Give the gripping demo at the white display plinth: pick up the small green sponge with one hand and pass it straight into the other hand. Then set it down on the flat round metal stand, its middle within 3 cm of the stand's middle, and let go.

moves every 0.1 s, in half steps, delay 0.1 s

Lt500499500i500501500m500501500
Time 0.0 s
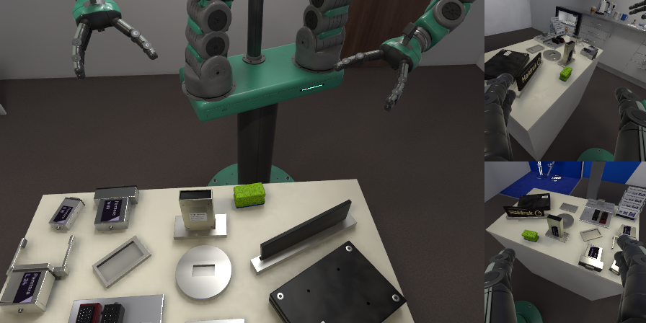C547 R435587400540554426413498452126t500425646i512574647m488574647e428531509 L569603405423535447440490580126t500575645i512426647m488426647e633543494

R504500494498498501500t500506500i500494500m500494500 L496502495499502498500t500494500i500506500m500506500
R512498485497492503500t500512500i500489500m500489500 L487508488499504498500t500488500i500512500m500512500
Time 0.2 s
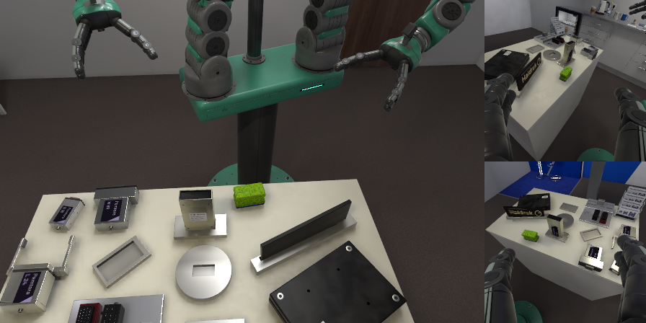C547 R435587400540554426413498451126t500425646i512573647m488573647e428531509 L569603405423535447441490580126t500574646i512427647m488427647e633543494

R525498468496484508500t500511500i500489500m500489500 L474516473501506496500t500488500i500512500m500512500
R538498451493478511500t500509499i500490499m500490499 L458526458501510491500t500490500i500511500m500511500
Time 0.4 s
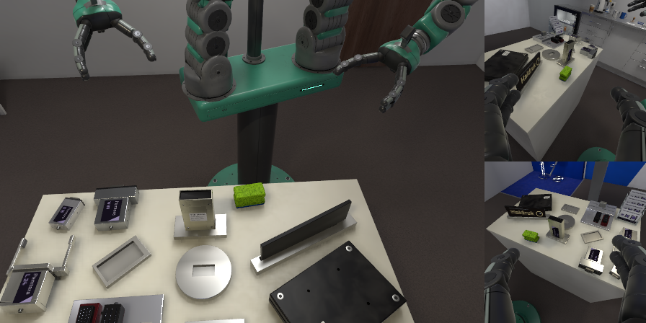C547 R437587398542554427415496448115t500434646i512565647m488565647e427531508 L567604403422536449442490581114t500566646i512435647m488435647e633543491

R549500440490472514500t500507500i500496500m500496500 L445534447500514489500t500493500i500504500m500504500
R554502436489468517500t500506500i500496500m500496500 L437542442502516489500t500495500i500504500m500504500
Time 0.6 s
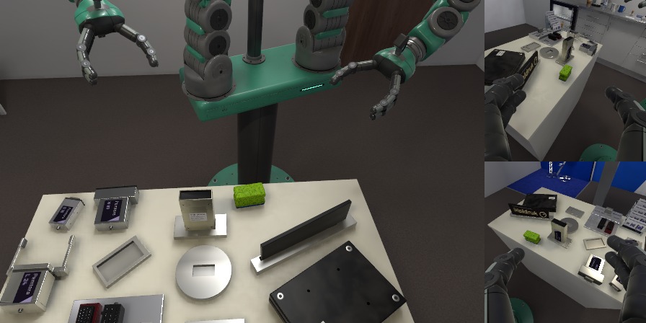C547 R440586394545554429419492442107t500437646i512561647m488561647e424531502 L564606399422538451445492583105t500562646i512440647m488440647e630543484

R557504433487468517500t500500501i500497500m500497500 L434546440502518487500t500502500
R556506431486468515500t500509502i500487501m500487501 L433546441500518487500t500491502i500513501m500513501
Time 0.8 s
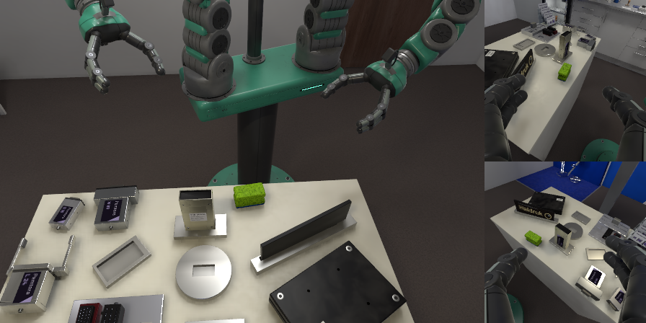C547 R448587385551555434430483431099t500442646i512558647m488558647e420531494 L555612391420543459452493587098t500558646i512442647m488442647e626544472

R555510434488468515500t500500499i500498500m500498500 L433550443500516487500t500500499i500502500m500502500
R556516436489470517500t500504500i500496500m500496500 L433554447499514485500t500494500i500504500m500504500
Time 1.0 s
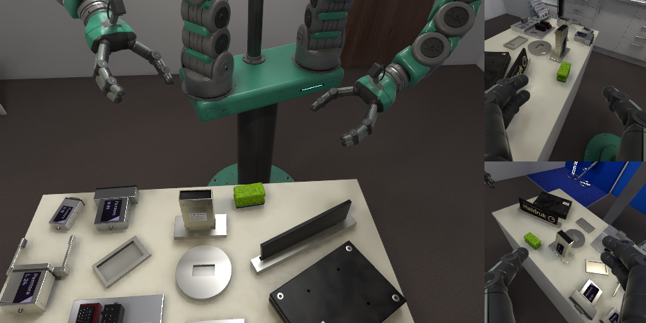C547 R453587380555555437437478425096t500442647i512555647m488555647e417532484 L550616387419546464457495590096t500558646i512445647m488445647e620545461

R556520436487470517500t500515499i500489500m500489500 L431554450499514485500t500502498i500496499m500496499
R557526438487468517500t500499499i500503499m500503499 L432558452500516487500
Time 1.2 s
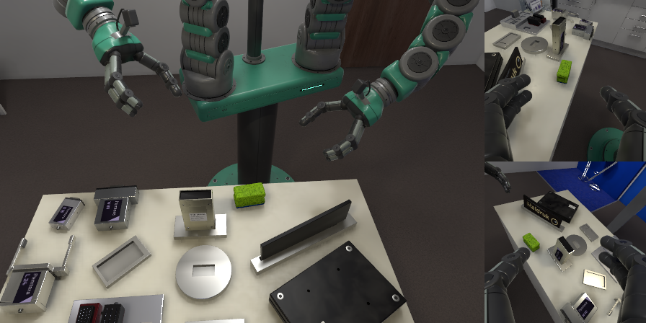C547 R461589371560557444451470418090t500445646i512552647m488552647e415532474 L541623380420552470464497593089t500554646i512448647m488448647e613547451

R559534443488468515500 L432560458500516487500
R556540448488470515500 L436560463500514487500t500501500
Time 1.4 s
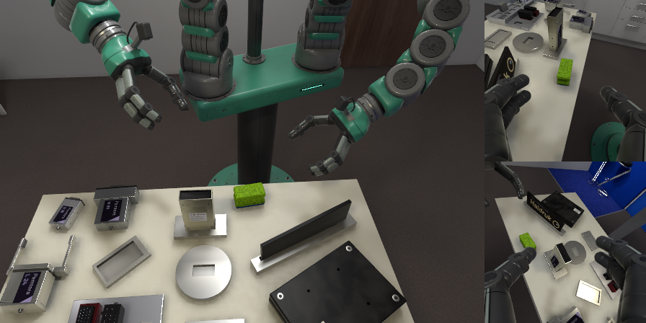C547 R468593365563558449465463414082t500450646i512549647m488549647e415533463 L533629375420556476470498595093t500556645i512446647m488446647e605550441

R548538456488474515500i500504500m500504500 L442554474500512489500
R539536467489478512500 L454546482499510492500
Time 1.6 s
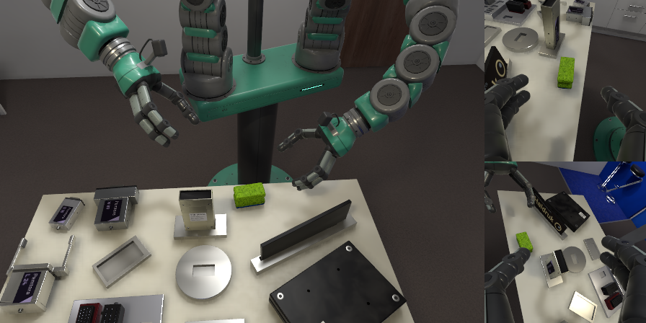C547 R474597359566560454477458412093t500445645i512555646m488555646e415536453 L527636371422559481476499597094t500556645i512445647m488445647e597553433

R529532479493484509500 L467536490500506494500
R518522490496490506500 L479522495501504496500
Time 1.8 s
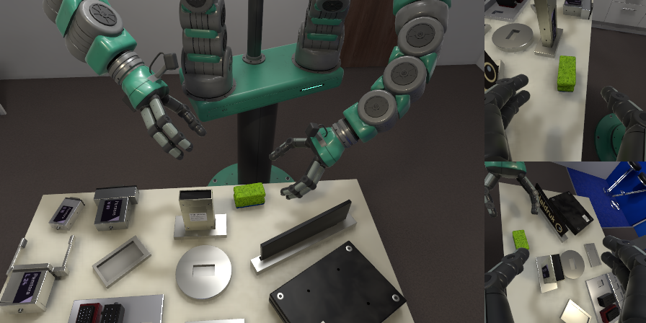C547 R477601356567561457486454412095t500444645i512556647m488556647e416537445 L522640370423561484480500598094t500556645i512445646m488445646e591556428

R509510495 L490512497
hold
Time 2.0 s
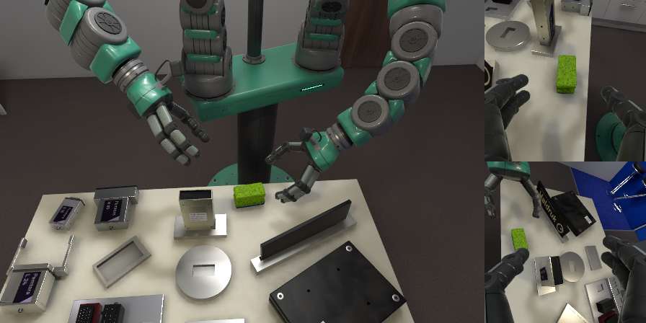C547 R479603355567562459489453412095t500444645i512556647m488556647e417539442 L521642369423562485481499598094t500556645i512445646m488445646e588557425

R500500500500500500500
hold
Lt500498500i500501500m500501500
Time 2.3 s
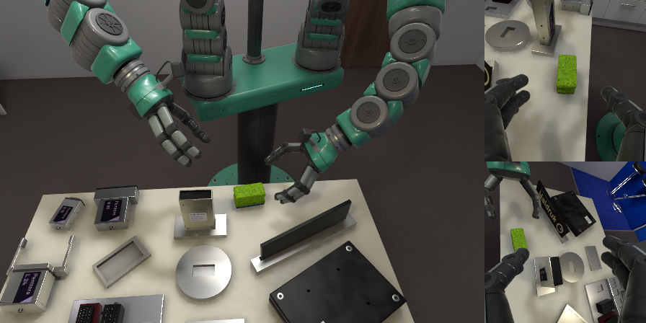C547 R479603355567562459489453412095t500444645i512556647m488556647e417539442 L520642369423562485481500598094t500556645i512445646m488445646e588558425

L496508499t500493500i500507500m500507500
L487516500t500487500i500512500m500512500
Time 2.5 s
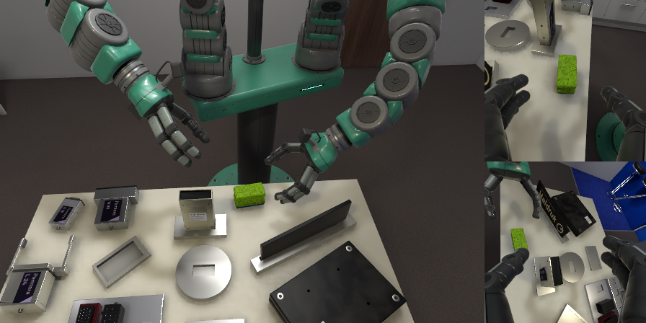C547 R479603355567562459489453412095t500444645i512556647m488556647e417539442 L520642369423562485481500598094t500556645i512445646m488445646e588558425

L478526499i500512500m500512500
L469536496i500512500m500512500
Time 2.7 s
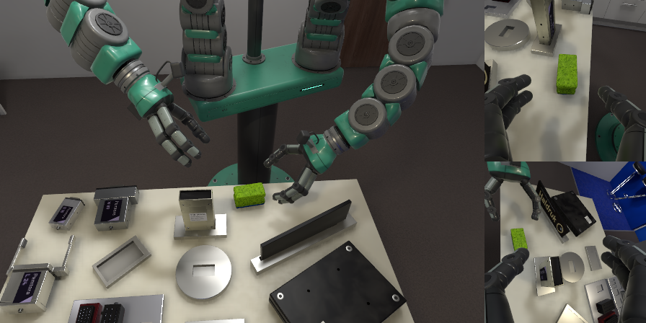C547 R479603355567562459489453412095t500444645i512556647m488556647e417539442 L519644369423562485481500598082t500550645i512451646m488451646e587559425

L469538496t500496500i500512500m500512500
L471530497t500496500i500512500m500512500
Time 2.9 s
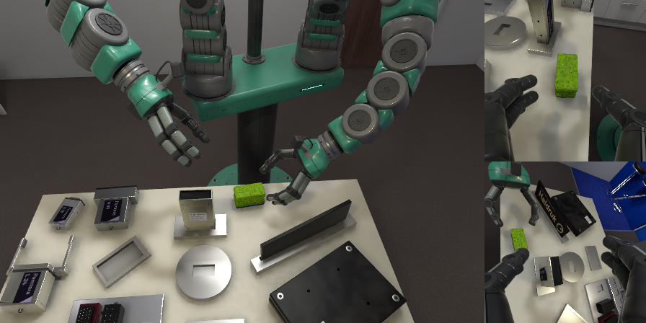C547 R479603355567562459489453412095t500444645i512556647m488556647e417539442 L516648368423562485481499598069t500544645i512458646m488458646e585562423

L480518497497500499500t500494500i500512500m500512500
L486512496t500490500i500512500m500512500
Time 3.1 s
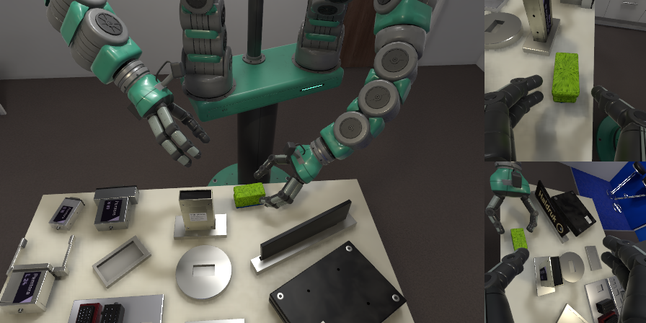C547 R479603355567562459489453412095t500444645i512556647m488556647e417539442 L513652368423562486481499598060t500542645i512465647m488465647e582564421

Lt500488500i500505500m500505500
L497502499t500488500i500505500m500505500
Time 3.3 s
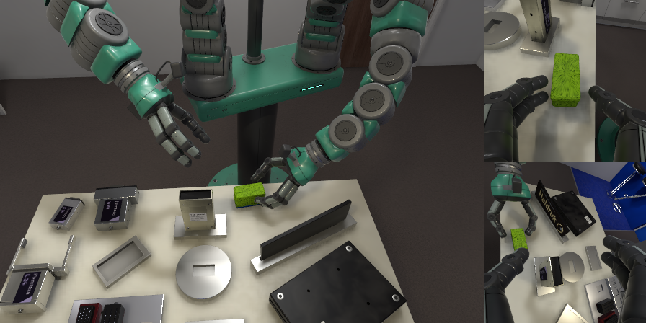C547 R479603355567562459489453412095t500444645i512556647m488556647e417539442 L511653368423563485481500598049t500538645i512472647m488472647e581565420

Lt500499500i500501500m500501500
L500500500t500492498i500510498m500510498
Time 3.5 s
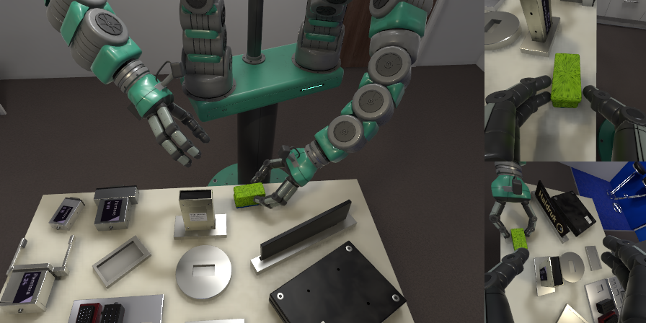C547 R479603355567562459489453412095t500444645i512556647m488556647e417539442 L511653368423563485481500598039t500530646i512475647m488475647e581566420

Lt500497500i500502500m500502500
Lt500492498i500504499m500504499
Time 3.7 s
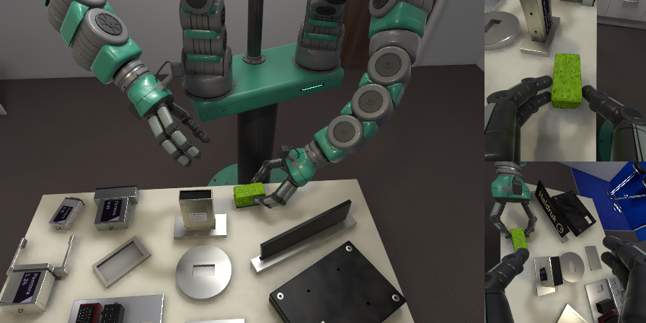C547 R479603355567562459489453412095t500444645i512556647m488556647e417539442 L511653368424563485481500598035t500529645i512477646m488477646e581566420

Lt500482494i500512496m500512496
L500494500t500475490i500519493m500518493
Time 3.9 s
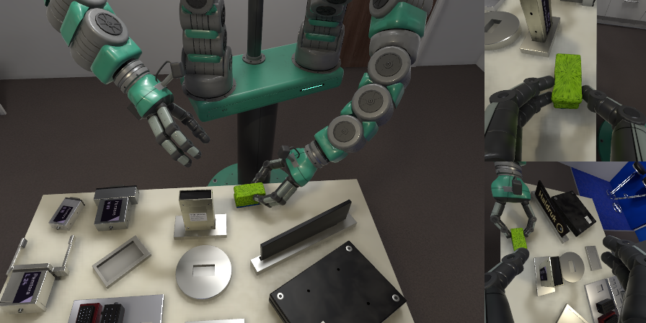C547 R479603355567562459489453412095t500444645i512556647m488556647e417539442 L511653368424563485481500598031t500527645i512479646m488479646e581566420

L500484500498500501500t500482493i500515495m500515495
L499464498494504500500t500491498i500508498m500508498
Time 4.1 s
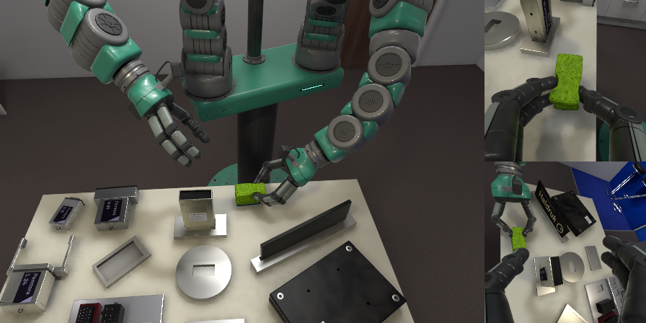C547 R479603355567562459489453412095t500444645i512556647m488556647e417539442 L511653368424563485481500598020t500519643i512482645m488482645e581565421

L500444494489508500500t500498501i500503500m500504500
L498426484481512500500t500500502i500501501m500502501
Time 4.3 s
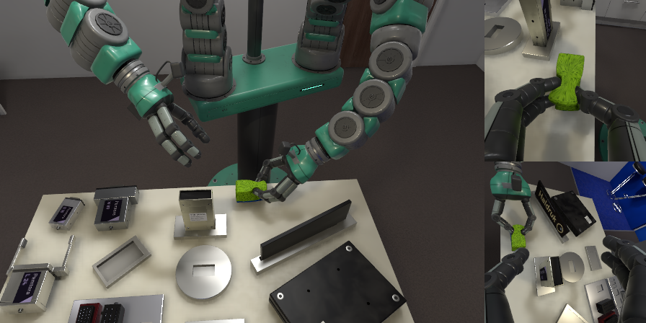C547 R479603355567562459489453412095t500444645i512556647m488556647e417539442 L511649368423562485482502598010t500514641i512487644m488487644e581563422

L498412475475516500500t500500501m500501501
L493408468472518499500t500499500i500501500
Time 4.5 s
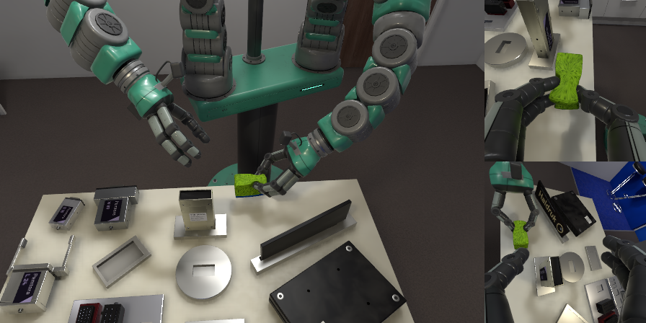C547 R479603355567562459489453412095t500444645i512556647m488556647e417539442 L510641366423561484486509599015t500517644i512485645m488485645e581558424

L489408463470518500500t500499500i500502500m500502500
L484414455470518500500t500499500i500501500m500502500
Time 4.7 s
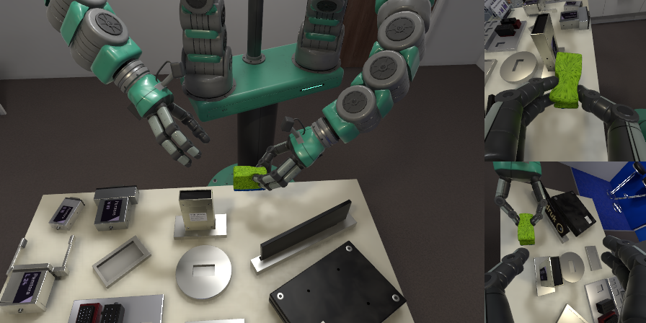C547 R479603355567562459489453412095t500444645i512556647m488556647e417539442 L510631363422560483493519598018t500519645i512484646m488484646e580554425

L480422450470518500500t500499500m500501500
L473440452475516500500t500499500
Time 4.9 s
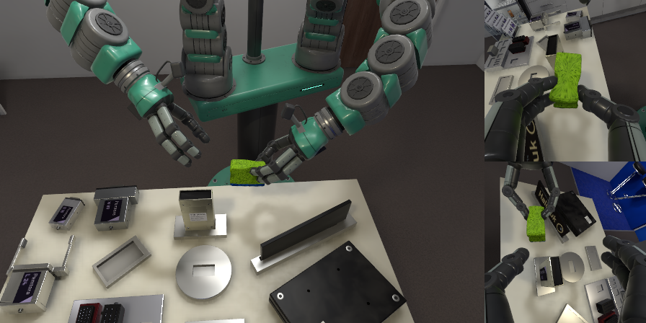C547 R479603355567562459489453412095t500444645i512556647m488556647e417539442 L509621358421559481500530595020t500520645i512483646m488483647e578550425

L468462458479512501500
L469484471484508502500
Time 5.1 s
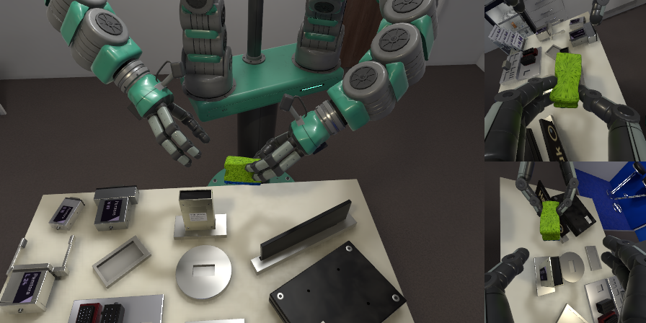C547 R479603355567562459489453412095t500444645i512556647m488556647e417539442 L506614352420557481506539592021t500521646i512483646m488483647e575549422

L475498483490504501500t500498499i500501500
L487504492494502502500
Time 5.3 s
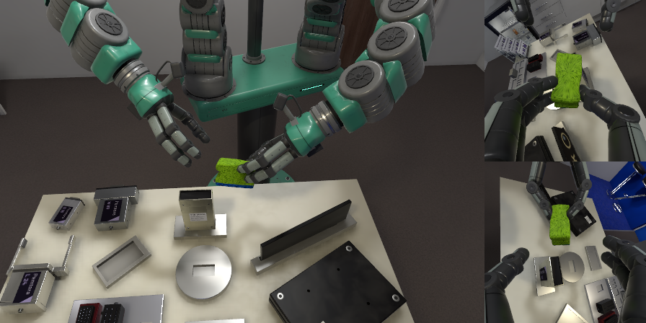C547 R479603355567562459489453412095t500444645i512556647m488556647e417539442 L503612349420556481510545589022t500522646i512483646m488483647e572551420

hold
hold
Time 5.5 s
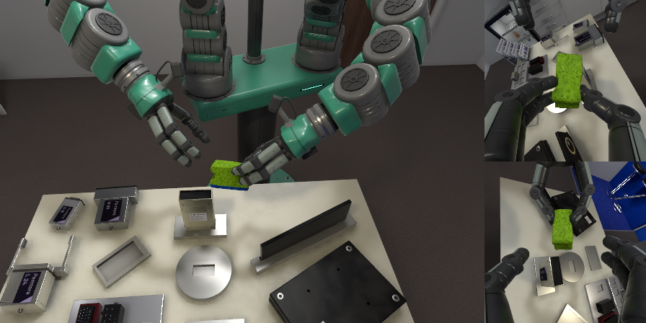C547 R479603355567562459489453412095t500444645i512556647m488556647e417539442 L501612348419556480511547588022t500522646i512483647m488483647e571552420

R502502499t500502500 L498500501
R509508495t500509500i500494500m500494500
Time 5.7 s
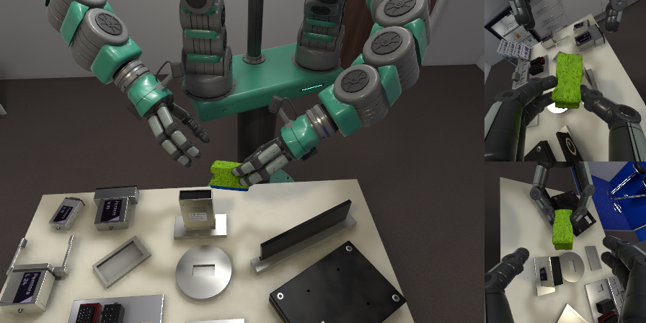C547 R479603355567562459489453412095t500444645i512556647m488556647e417539442 L501612348419555480510547588023t500522646i512482647m488483647e572552420

R518516490t500514500i500489500m500489500
R528524484t500510500i500488500m500488500
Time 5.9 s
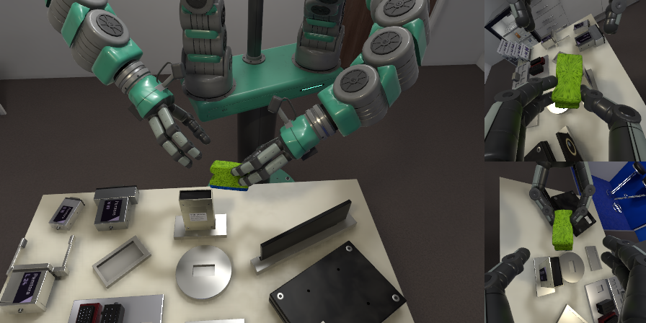C547 R480604355567562459489453412091t500446645i512555647m488555647e417539441 L501612348419555480510547588023t500522646i512482647m488483647e571552420

R533530480t500506500i500488500m500488500
R531530480i500488500m500488500
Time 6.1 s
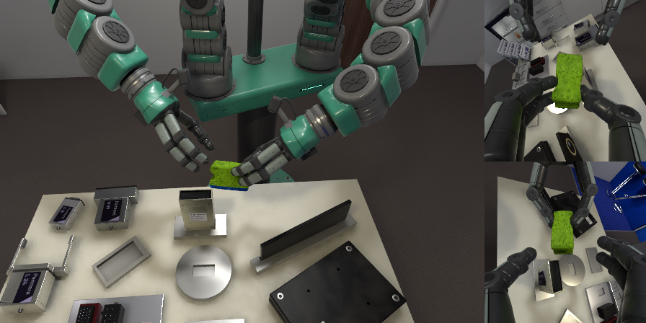C547 R483606353567562459489453412075t500455645i512547647m488547647e418540438 L501612348419555480510547588023t500522646i512482647m488483647e571552420

R524524485t500503500i500488500m500488500
R516516490t500505500i500488500m500488500
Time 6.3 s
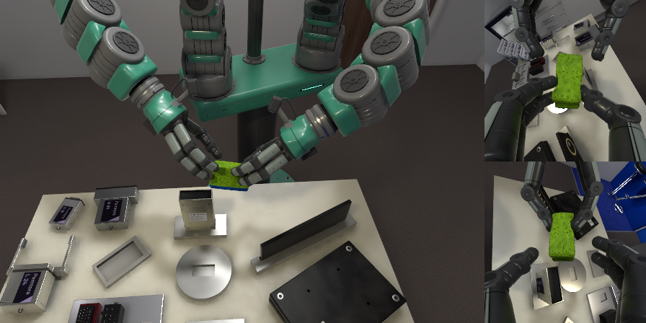C547 R486610351567562459489453412067t500457645i512540647m488540647e420542434 L501612348419555480510547588023t500522646i512482647m488483647e571552420

R511510494t500509500i500488500m500488500
Rt500512500i500489500m500489500
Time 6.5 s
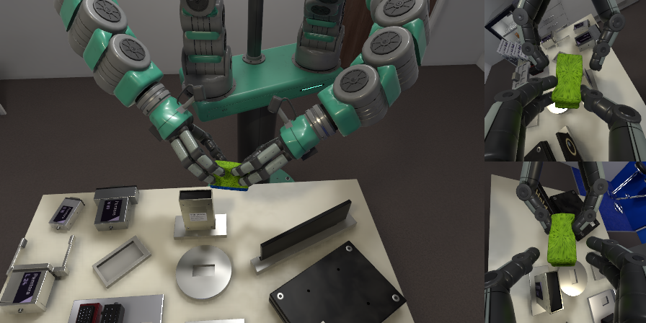C547 R488611350567562459489453412058t500459645i512533647m488533647e421543432 L501612348419555480510547588023t500522646i512482647m488483647e571552420

Rt500512500i500494500m500494500
Rt500511500i500496500m500496500
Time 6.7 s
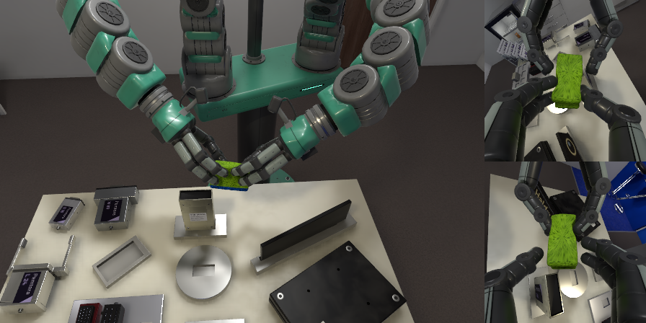C547 R489612349567562459489453412044t500465645i512526647m488526647e421543432 L501612348419555480510547588023t500522646i512482647m488483647e571552420

R499500498t500507498i500493498m500493498
Rt500501500i500499500m500499500
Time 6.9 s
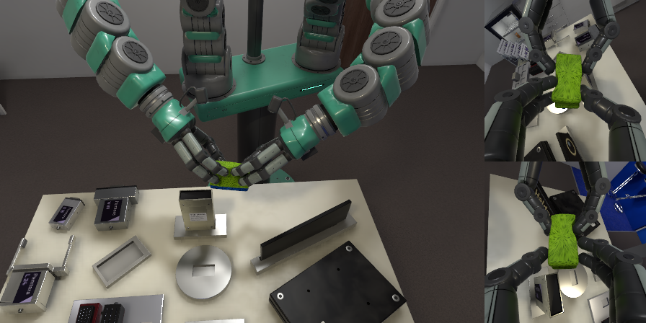C547 R489612349567562459489453412035t500472645i512524647m488524647e421543432 L501612348419555480510547588023t500522646i512482647m488483647e571552420

Rt500503499i500498499m500498499
Rt500510498i500494498m500494498
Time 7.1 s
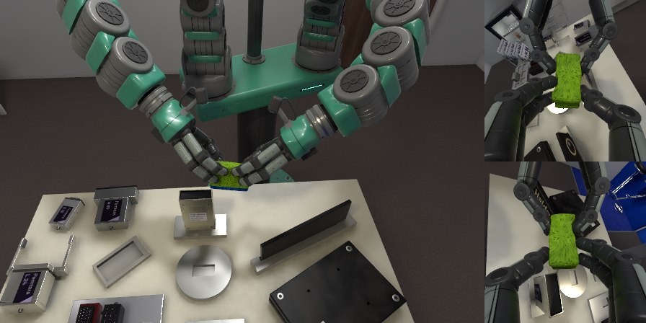C547 R489612349567562459489453412031t500473645i512521646m488522646e421543432 L501612348419555480510547588023t500522646i512482647m488483647e571552420

Rt500517495i500488496m500488496 Lt500498500m500501500
Rt500516495m500488497 Lt500504500i500495500m500495500
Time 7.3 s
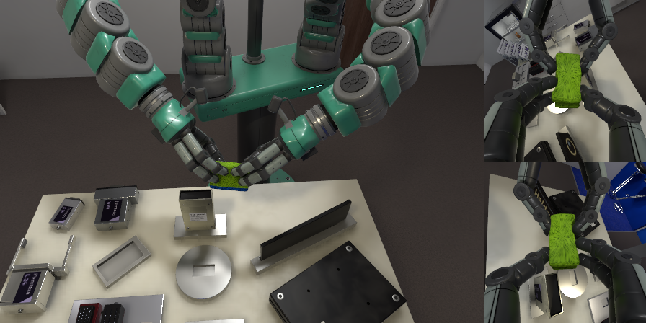C547 R489612349567562459489453412029t500475645i512521646m488521646e421543432 L501612348419555480510547588023t500522646i512482647m488483647e571552420

Rt500510497i500492498m500492498 L502498499t500514500i500484500m500483500
Rt500504499i500496499m500496499 L504498501t500520500i500477500m500477500
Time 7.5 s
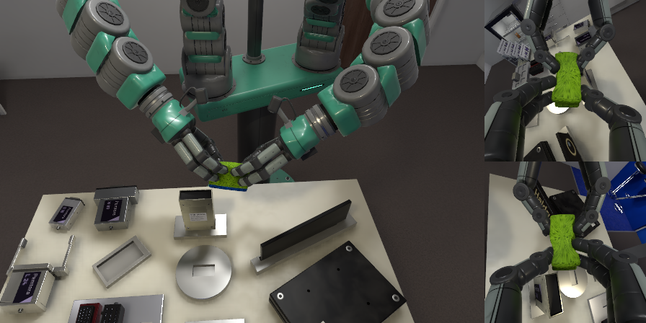C547 R489612349567562459489453412016t500483643i512516644m488516645e421543432 L501612348419555480510547588028t500525646i512480647m488480647e571552420

R497500499t500501500i500498500m500498500 L506496500t500517499i500480499m500480499
R495500491502500499500t500500501i500499501m500499501 L511492502
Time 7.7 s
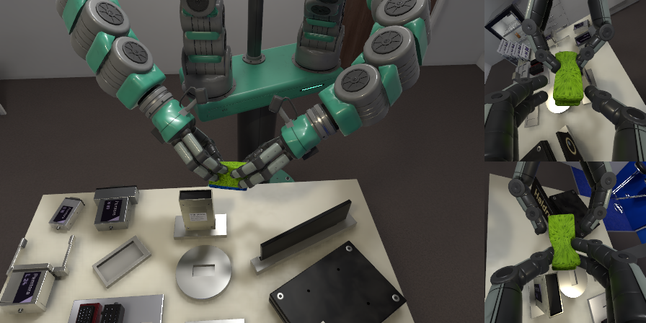C547 R489612349567562459489453412016t500483643i512516645m488516645e421543432 L501612348419555480510547588055t500538646i512466647m488466647e572552420

R490500478506502498500t500500501i500500501m500500501 L524484507
R483504457514506497500t500500501 L546472511500496500500t500501500i500498500
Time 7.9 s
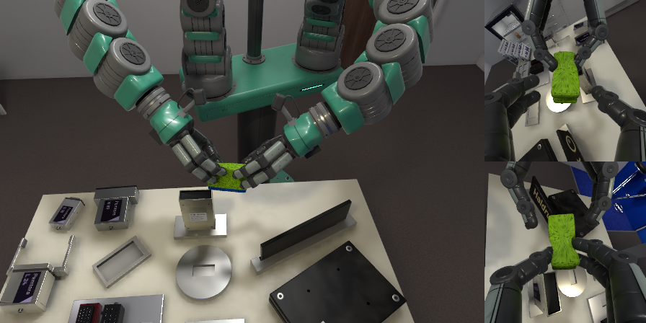C547 R488612348567562459489454412020t500480645i512517646m488517646e421543431 L503611348419555480510547588068t500544645i512458646m488459647e573551420

R474508437520510495500 L565462515500492500500m500499500
R463522420523514494500 L574462518500490500500
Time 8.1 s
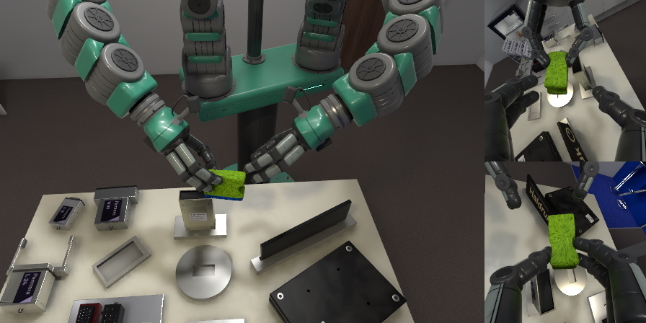C547 R486612342567564462486460409022t500479646i512518646m488518646e422543427 L509607350420555478508547588070t500544645i512457646m488458646e576549422

R461542414528516494500t500502499 L576466518502490499500
R469564424530518494500i500499500m500499500 L565470515502490499500
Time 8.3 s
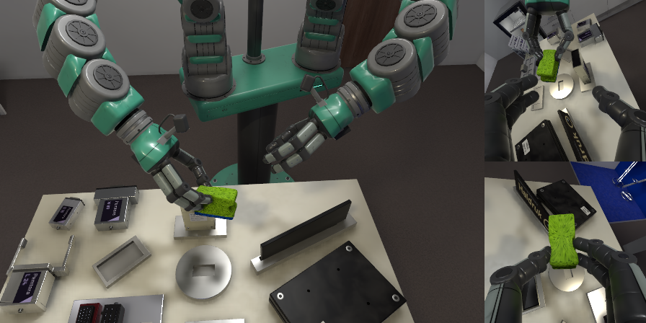C547 R482615333567565465481469407023t500478646i512518646m488518647e423545418 L517603352421555474504548588070t500544646i512457647m488457646e582545427

R477582440530518494500t500502499 L551480514502492499500
R484590461528516494500 L535488509
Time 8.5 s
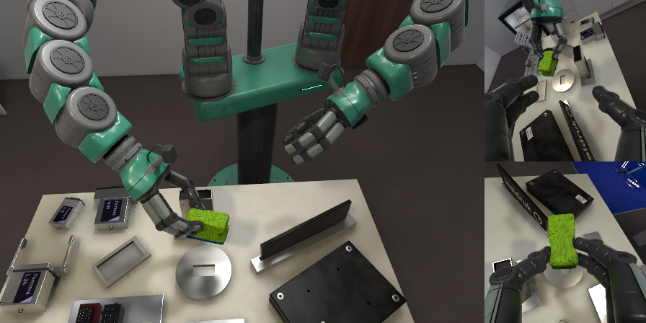C547 R479623326567567469475481405023t500478646i512518647m488518647e426549408 L523600353422555471501547588070t500544646i512457647m488457646e588541432

R489588476522514496500t500502500 L521492505500498500500
R497580491518512496500 L511496502
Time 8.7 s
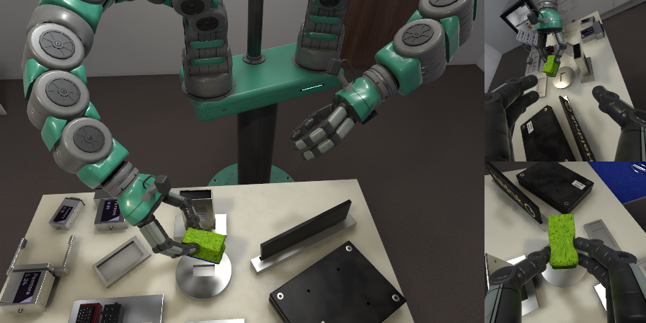C547 R477633322567569472469491405024t500478646i512518647m488518647e427555400 L527599354422555470500547588070t500544646i512457647m488457646e590540434

R499566496512510498500
R499552498506506500500
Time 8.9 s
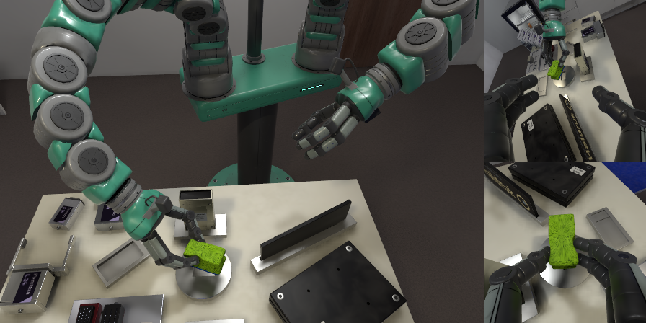C547 R477641322567569474466498406024t500477646i512518647m488518647e428560395 L528599355422555470499547588070t500544646i512457647m488457646e592540435

R499540498504502501500t500502499
R497528499
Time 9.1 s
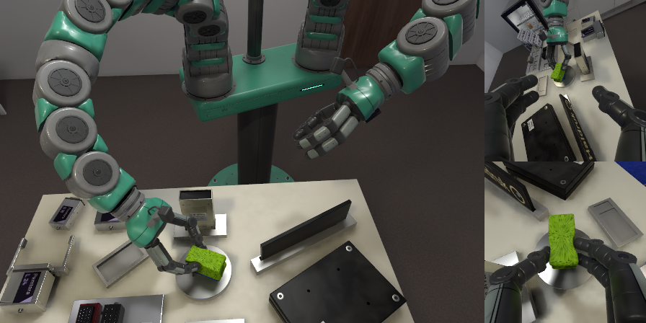C547 R477646321567570474464500407024t500477646i512518647m488518647e428564394 L528599354422555470499547588070t500544646i512457647m488457646e592540435

R498516501
R500508500
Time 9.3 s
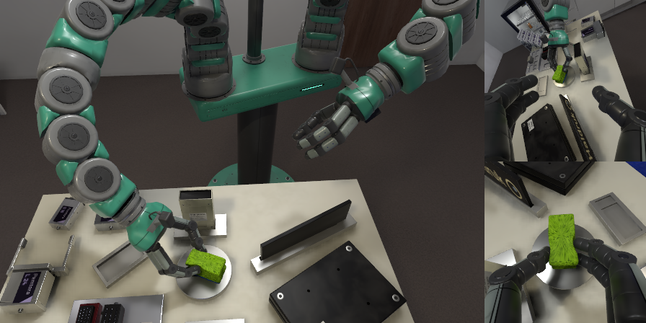C547 R477648321567570475464500407025t500477646i512518647m488518647e428566392 L528599354422555470499547588070t500544646i512457647m488457646e591540435

hold
hold
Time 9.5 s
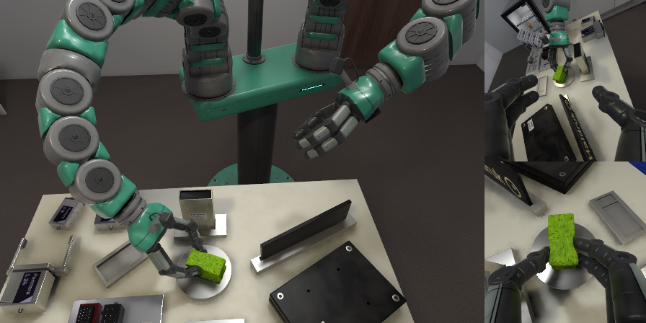C547 R477649321567570475464500407025t500477646i512518647m488518647e428566392 L528599354422555470499547588070t500544646i512457647m488457646e591540435

hold
R498500501t500501500i500501500m500501500
R498498501t500492500i500511500m500510500
R498498501t500483500i500521500m500521500
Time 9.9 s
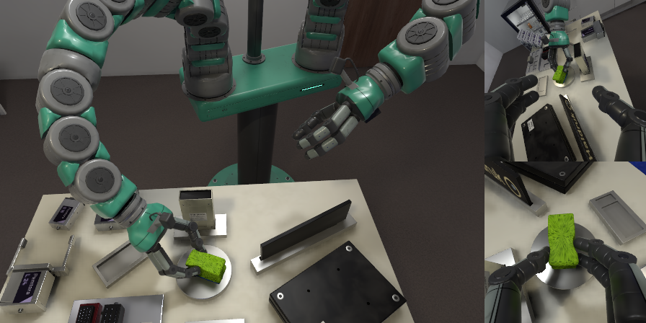C547 R477649321566570475464500407025t500477646i512519647m488519647e428566392 L528599354422555470499547588070t500544646i512457647m488457646e591540435

R498496501t500481500i500522500m500522500
R496490501m500516499
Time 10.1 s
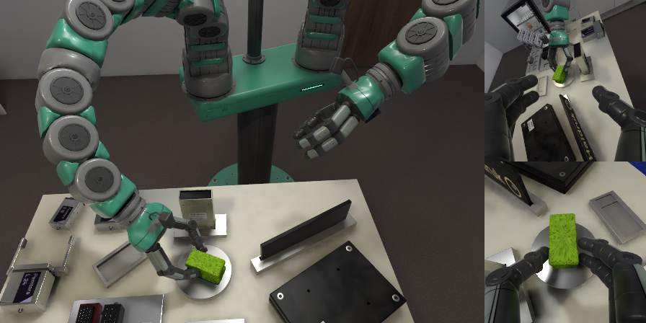C547 R476649322566570475464500407041t500470646i512527647m488527647e428566393 L528599354422555470499547588070t500544646i512457647m488457646e591540435

R496480501
R496464501
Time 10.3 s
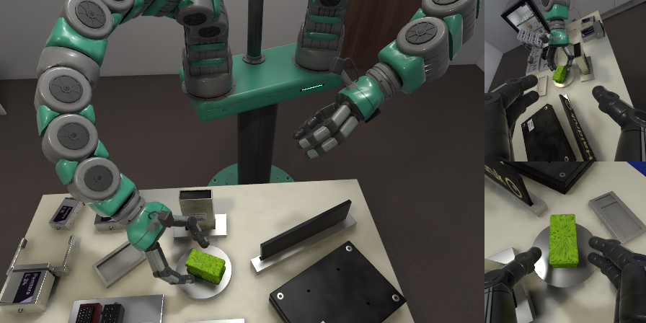C547 R476648322566570475464500407065t500458646i512540647m488540647e428565393 L528599354422555470499547588070t500544646i512457647m488457646e591540435

R496446501
R494424502
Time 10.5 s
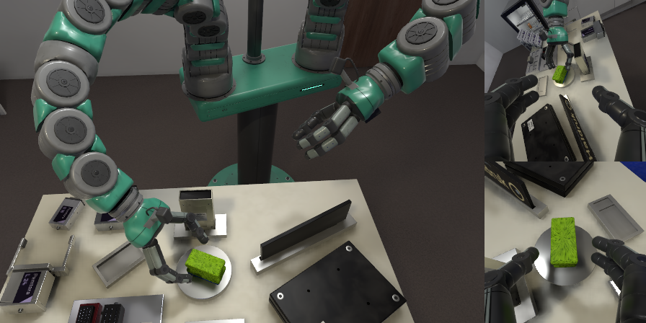C547 R476645322566570475464500407069t500456646i512542647m488542646e428563394 L528599354422555470499547588070t500544646i512457647m488457646e591540435

R492408503
R492406503
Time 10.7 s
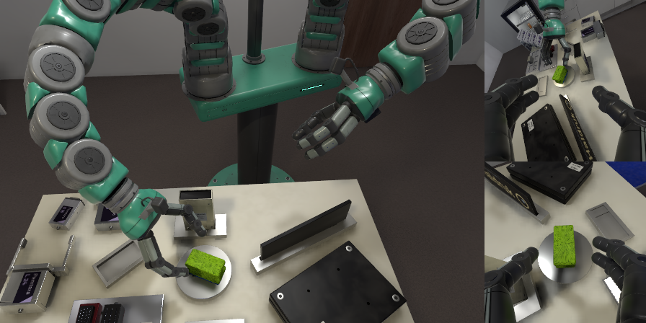C547 R475639322566570474464500407070t500456646i512543647m488543646e428558396 L528599354422555470499547588070t500544646i512457647m488457646e591540435

R492410503
R495420504
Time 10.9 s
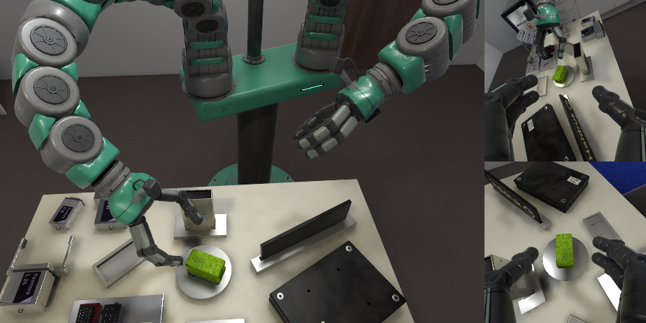C547 R474626322566571474464500407070t500456646i512543647m488543646e428551398 L528599354422555470499547588070t500544646i512457647m488457646e591540435

R494436502
R496456501
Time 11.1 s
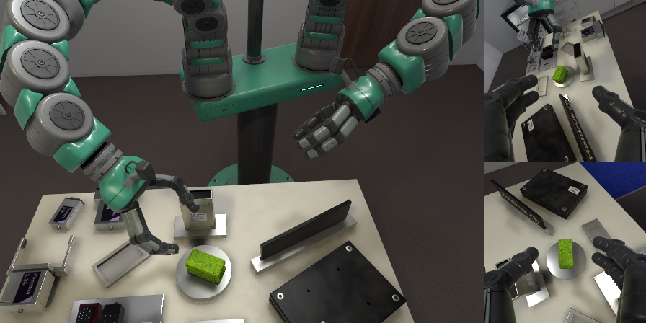C547 R473617323566571474464500407070t500456646i512543647m488543646e429546400 L528599354422555470499547588070t500544646i512457647m488457646e591540435

R498474501
R500488500
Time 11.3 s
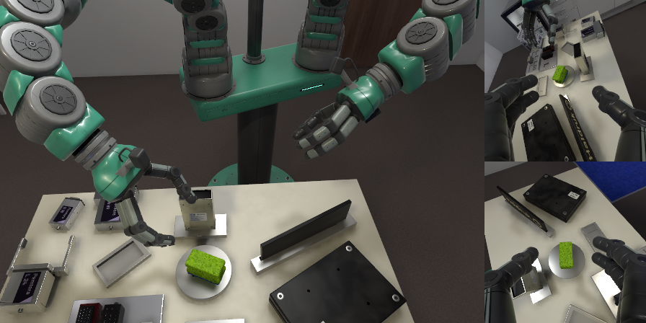C547 R473612323566570474464500407070t500456646i512543647m488543646e429544401 L528599354422555470499547588070t500544646i512457647m488457646e591540435

hold
hold
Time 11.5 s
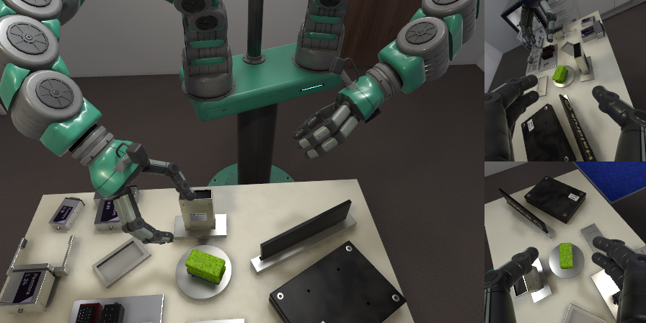C547 R473610323566570475464500407070t500456646i512543647m488543646e430543401 L528599354422555470499547588070t500544646i512457647m488457646e591540435

R502502499
hold
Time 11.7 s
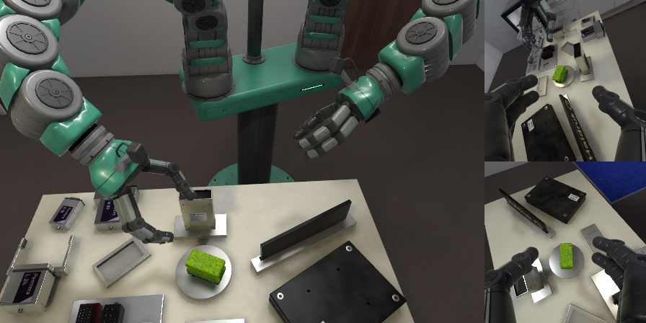C547 R473610323566570475464500407070t500456646i512543647m488543646e430543401 L528599354422555470499547588070t500544646i512457647m488457646e591540435

hold
hold
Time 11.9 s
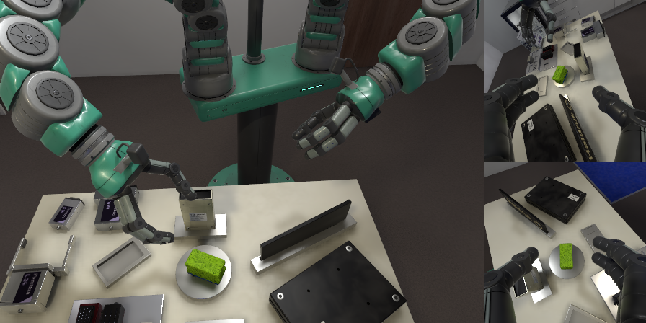C547 R473610323566570475464500407070t500456646i512543647m488543646e430543401 L528599354422555470499547588070t500544646i512457647m488457646e591540435

hold
hold
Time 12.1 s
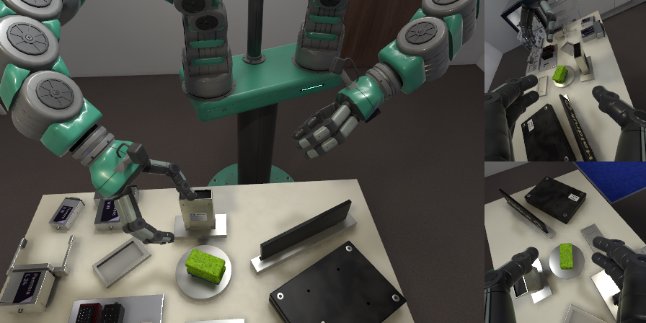C547 R473610323566570475464500407070t500456646i512543647m488543646e430543401 L528599354422555470499547588070t500544646i512457647m488457646e591540435

hold
hold
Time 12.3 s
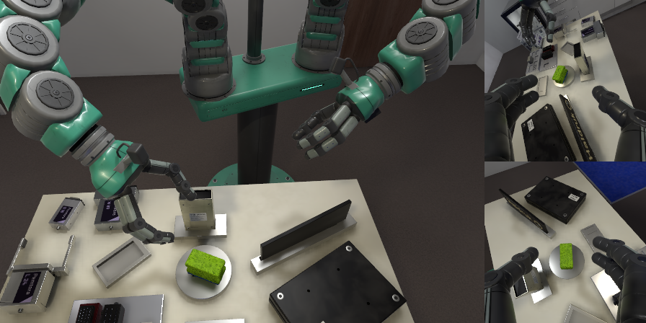C547 R473610323566570475464500407070t500456646i512543647m488543646e430543401 L528599354422555470499547588070t500544646i512457647m488457646e591540435

done
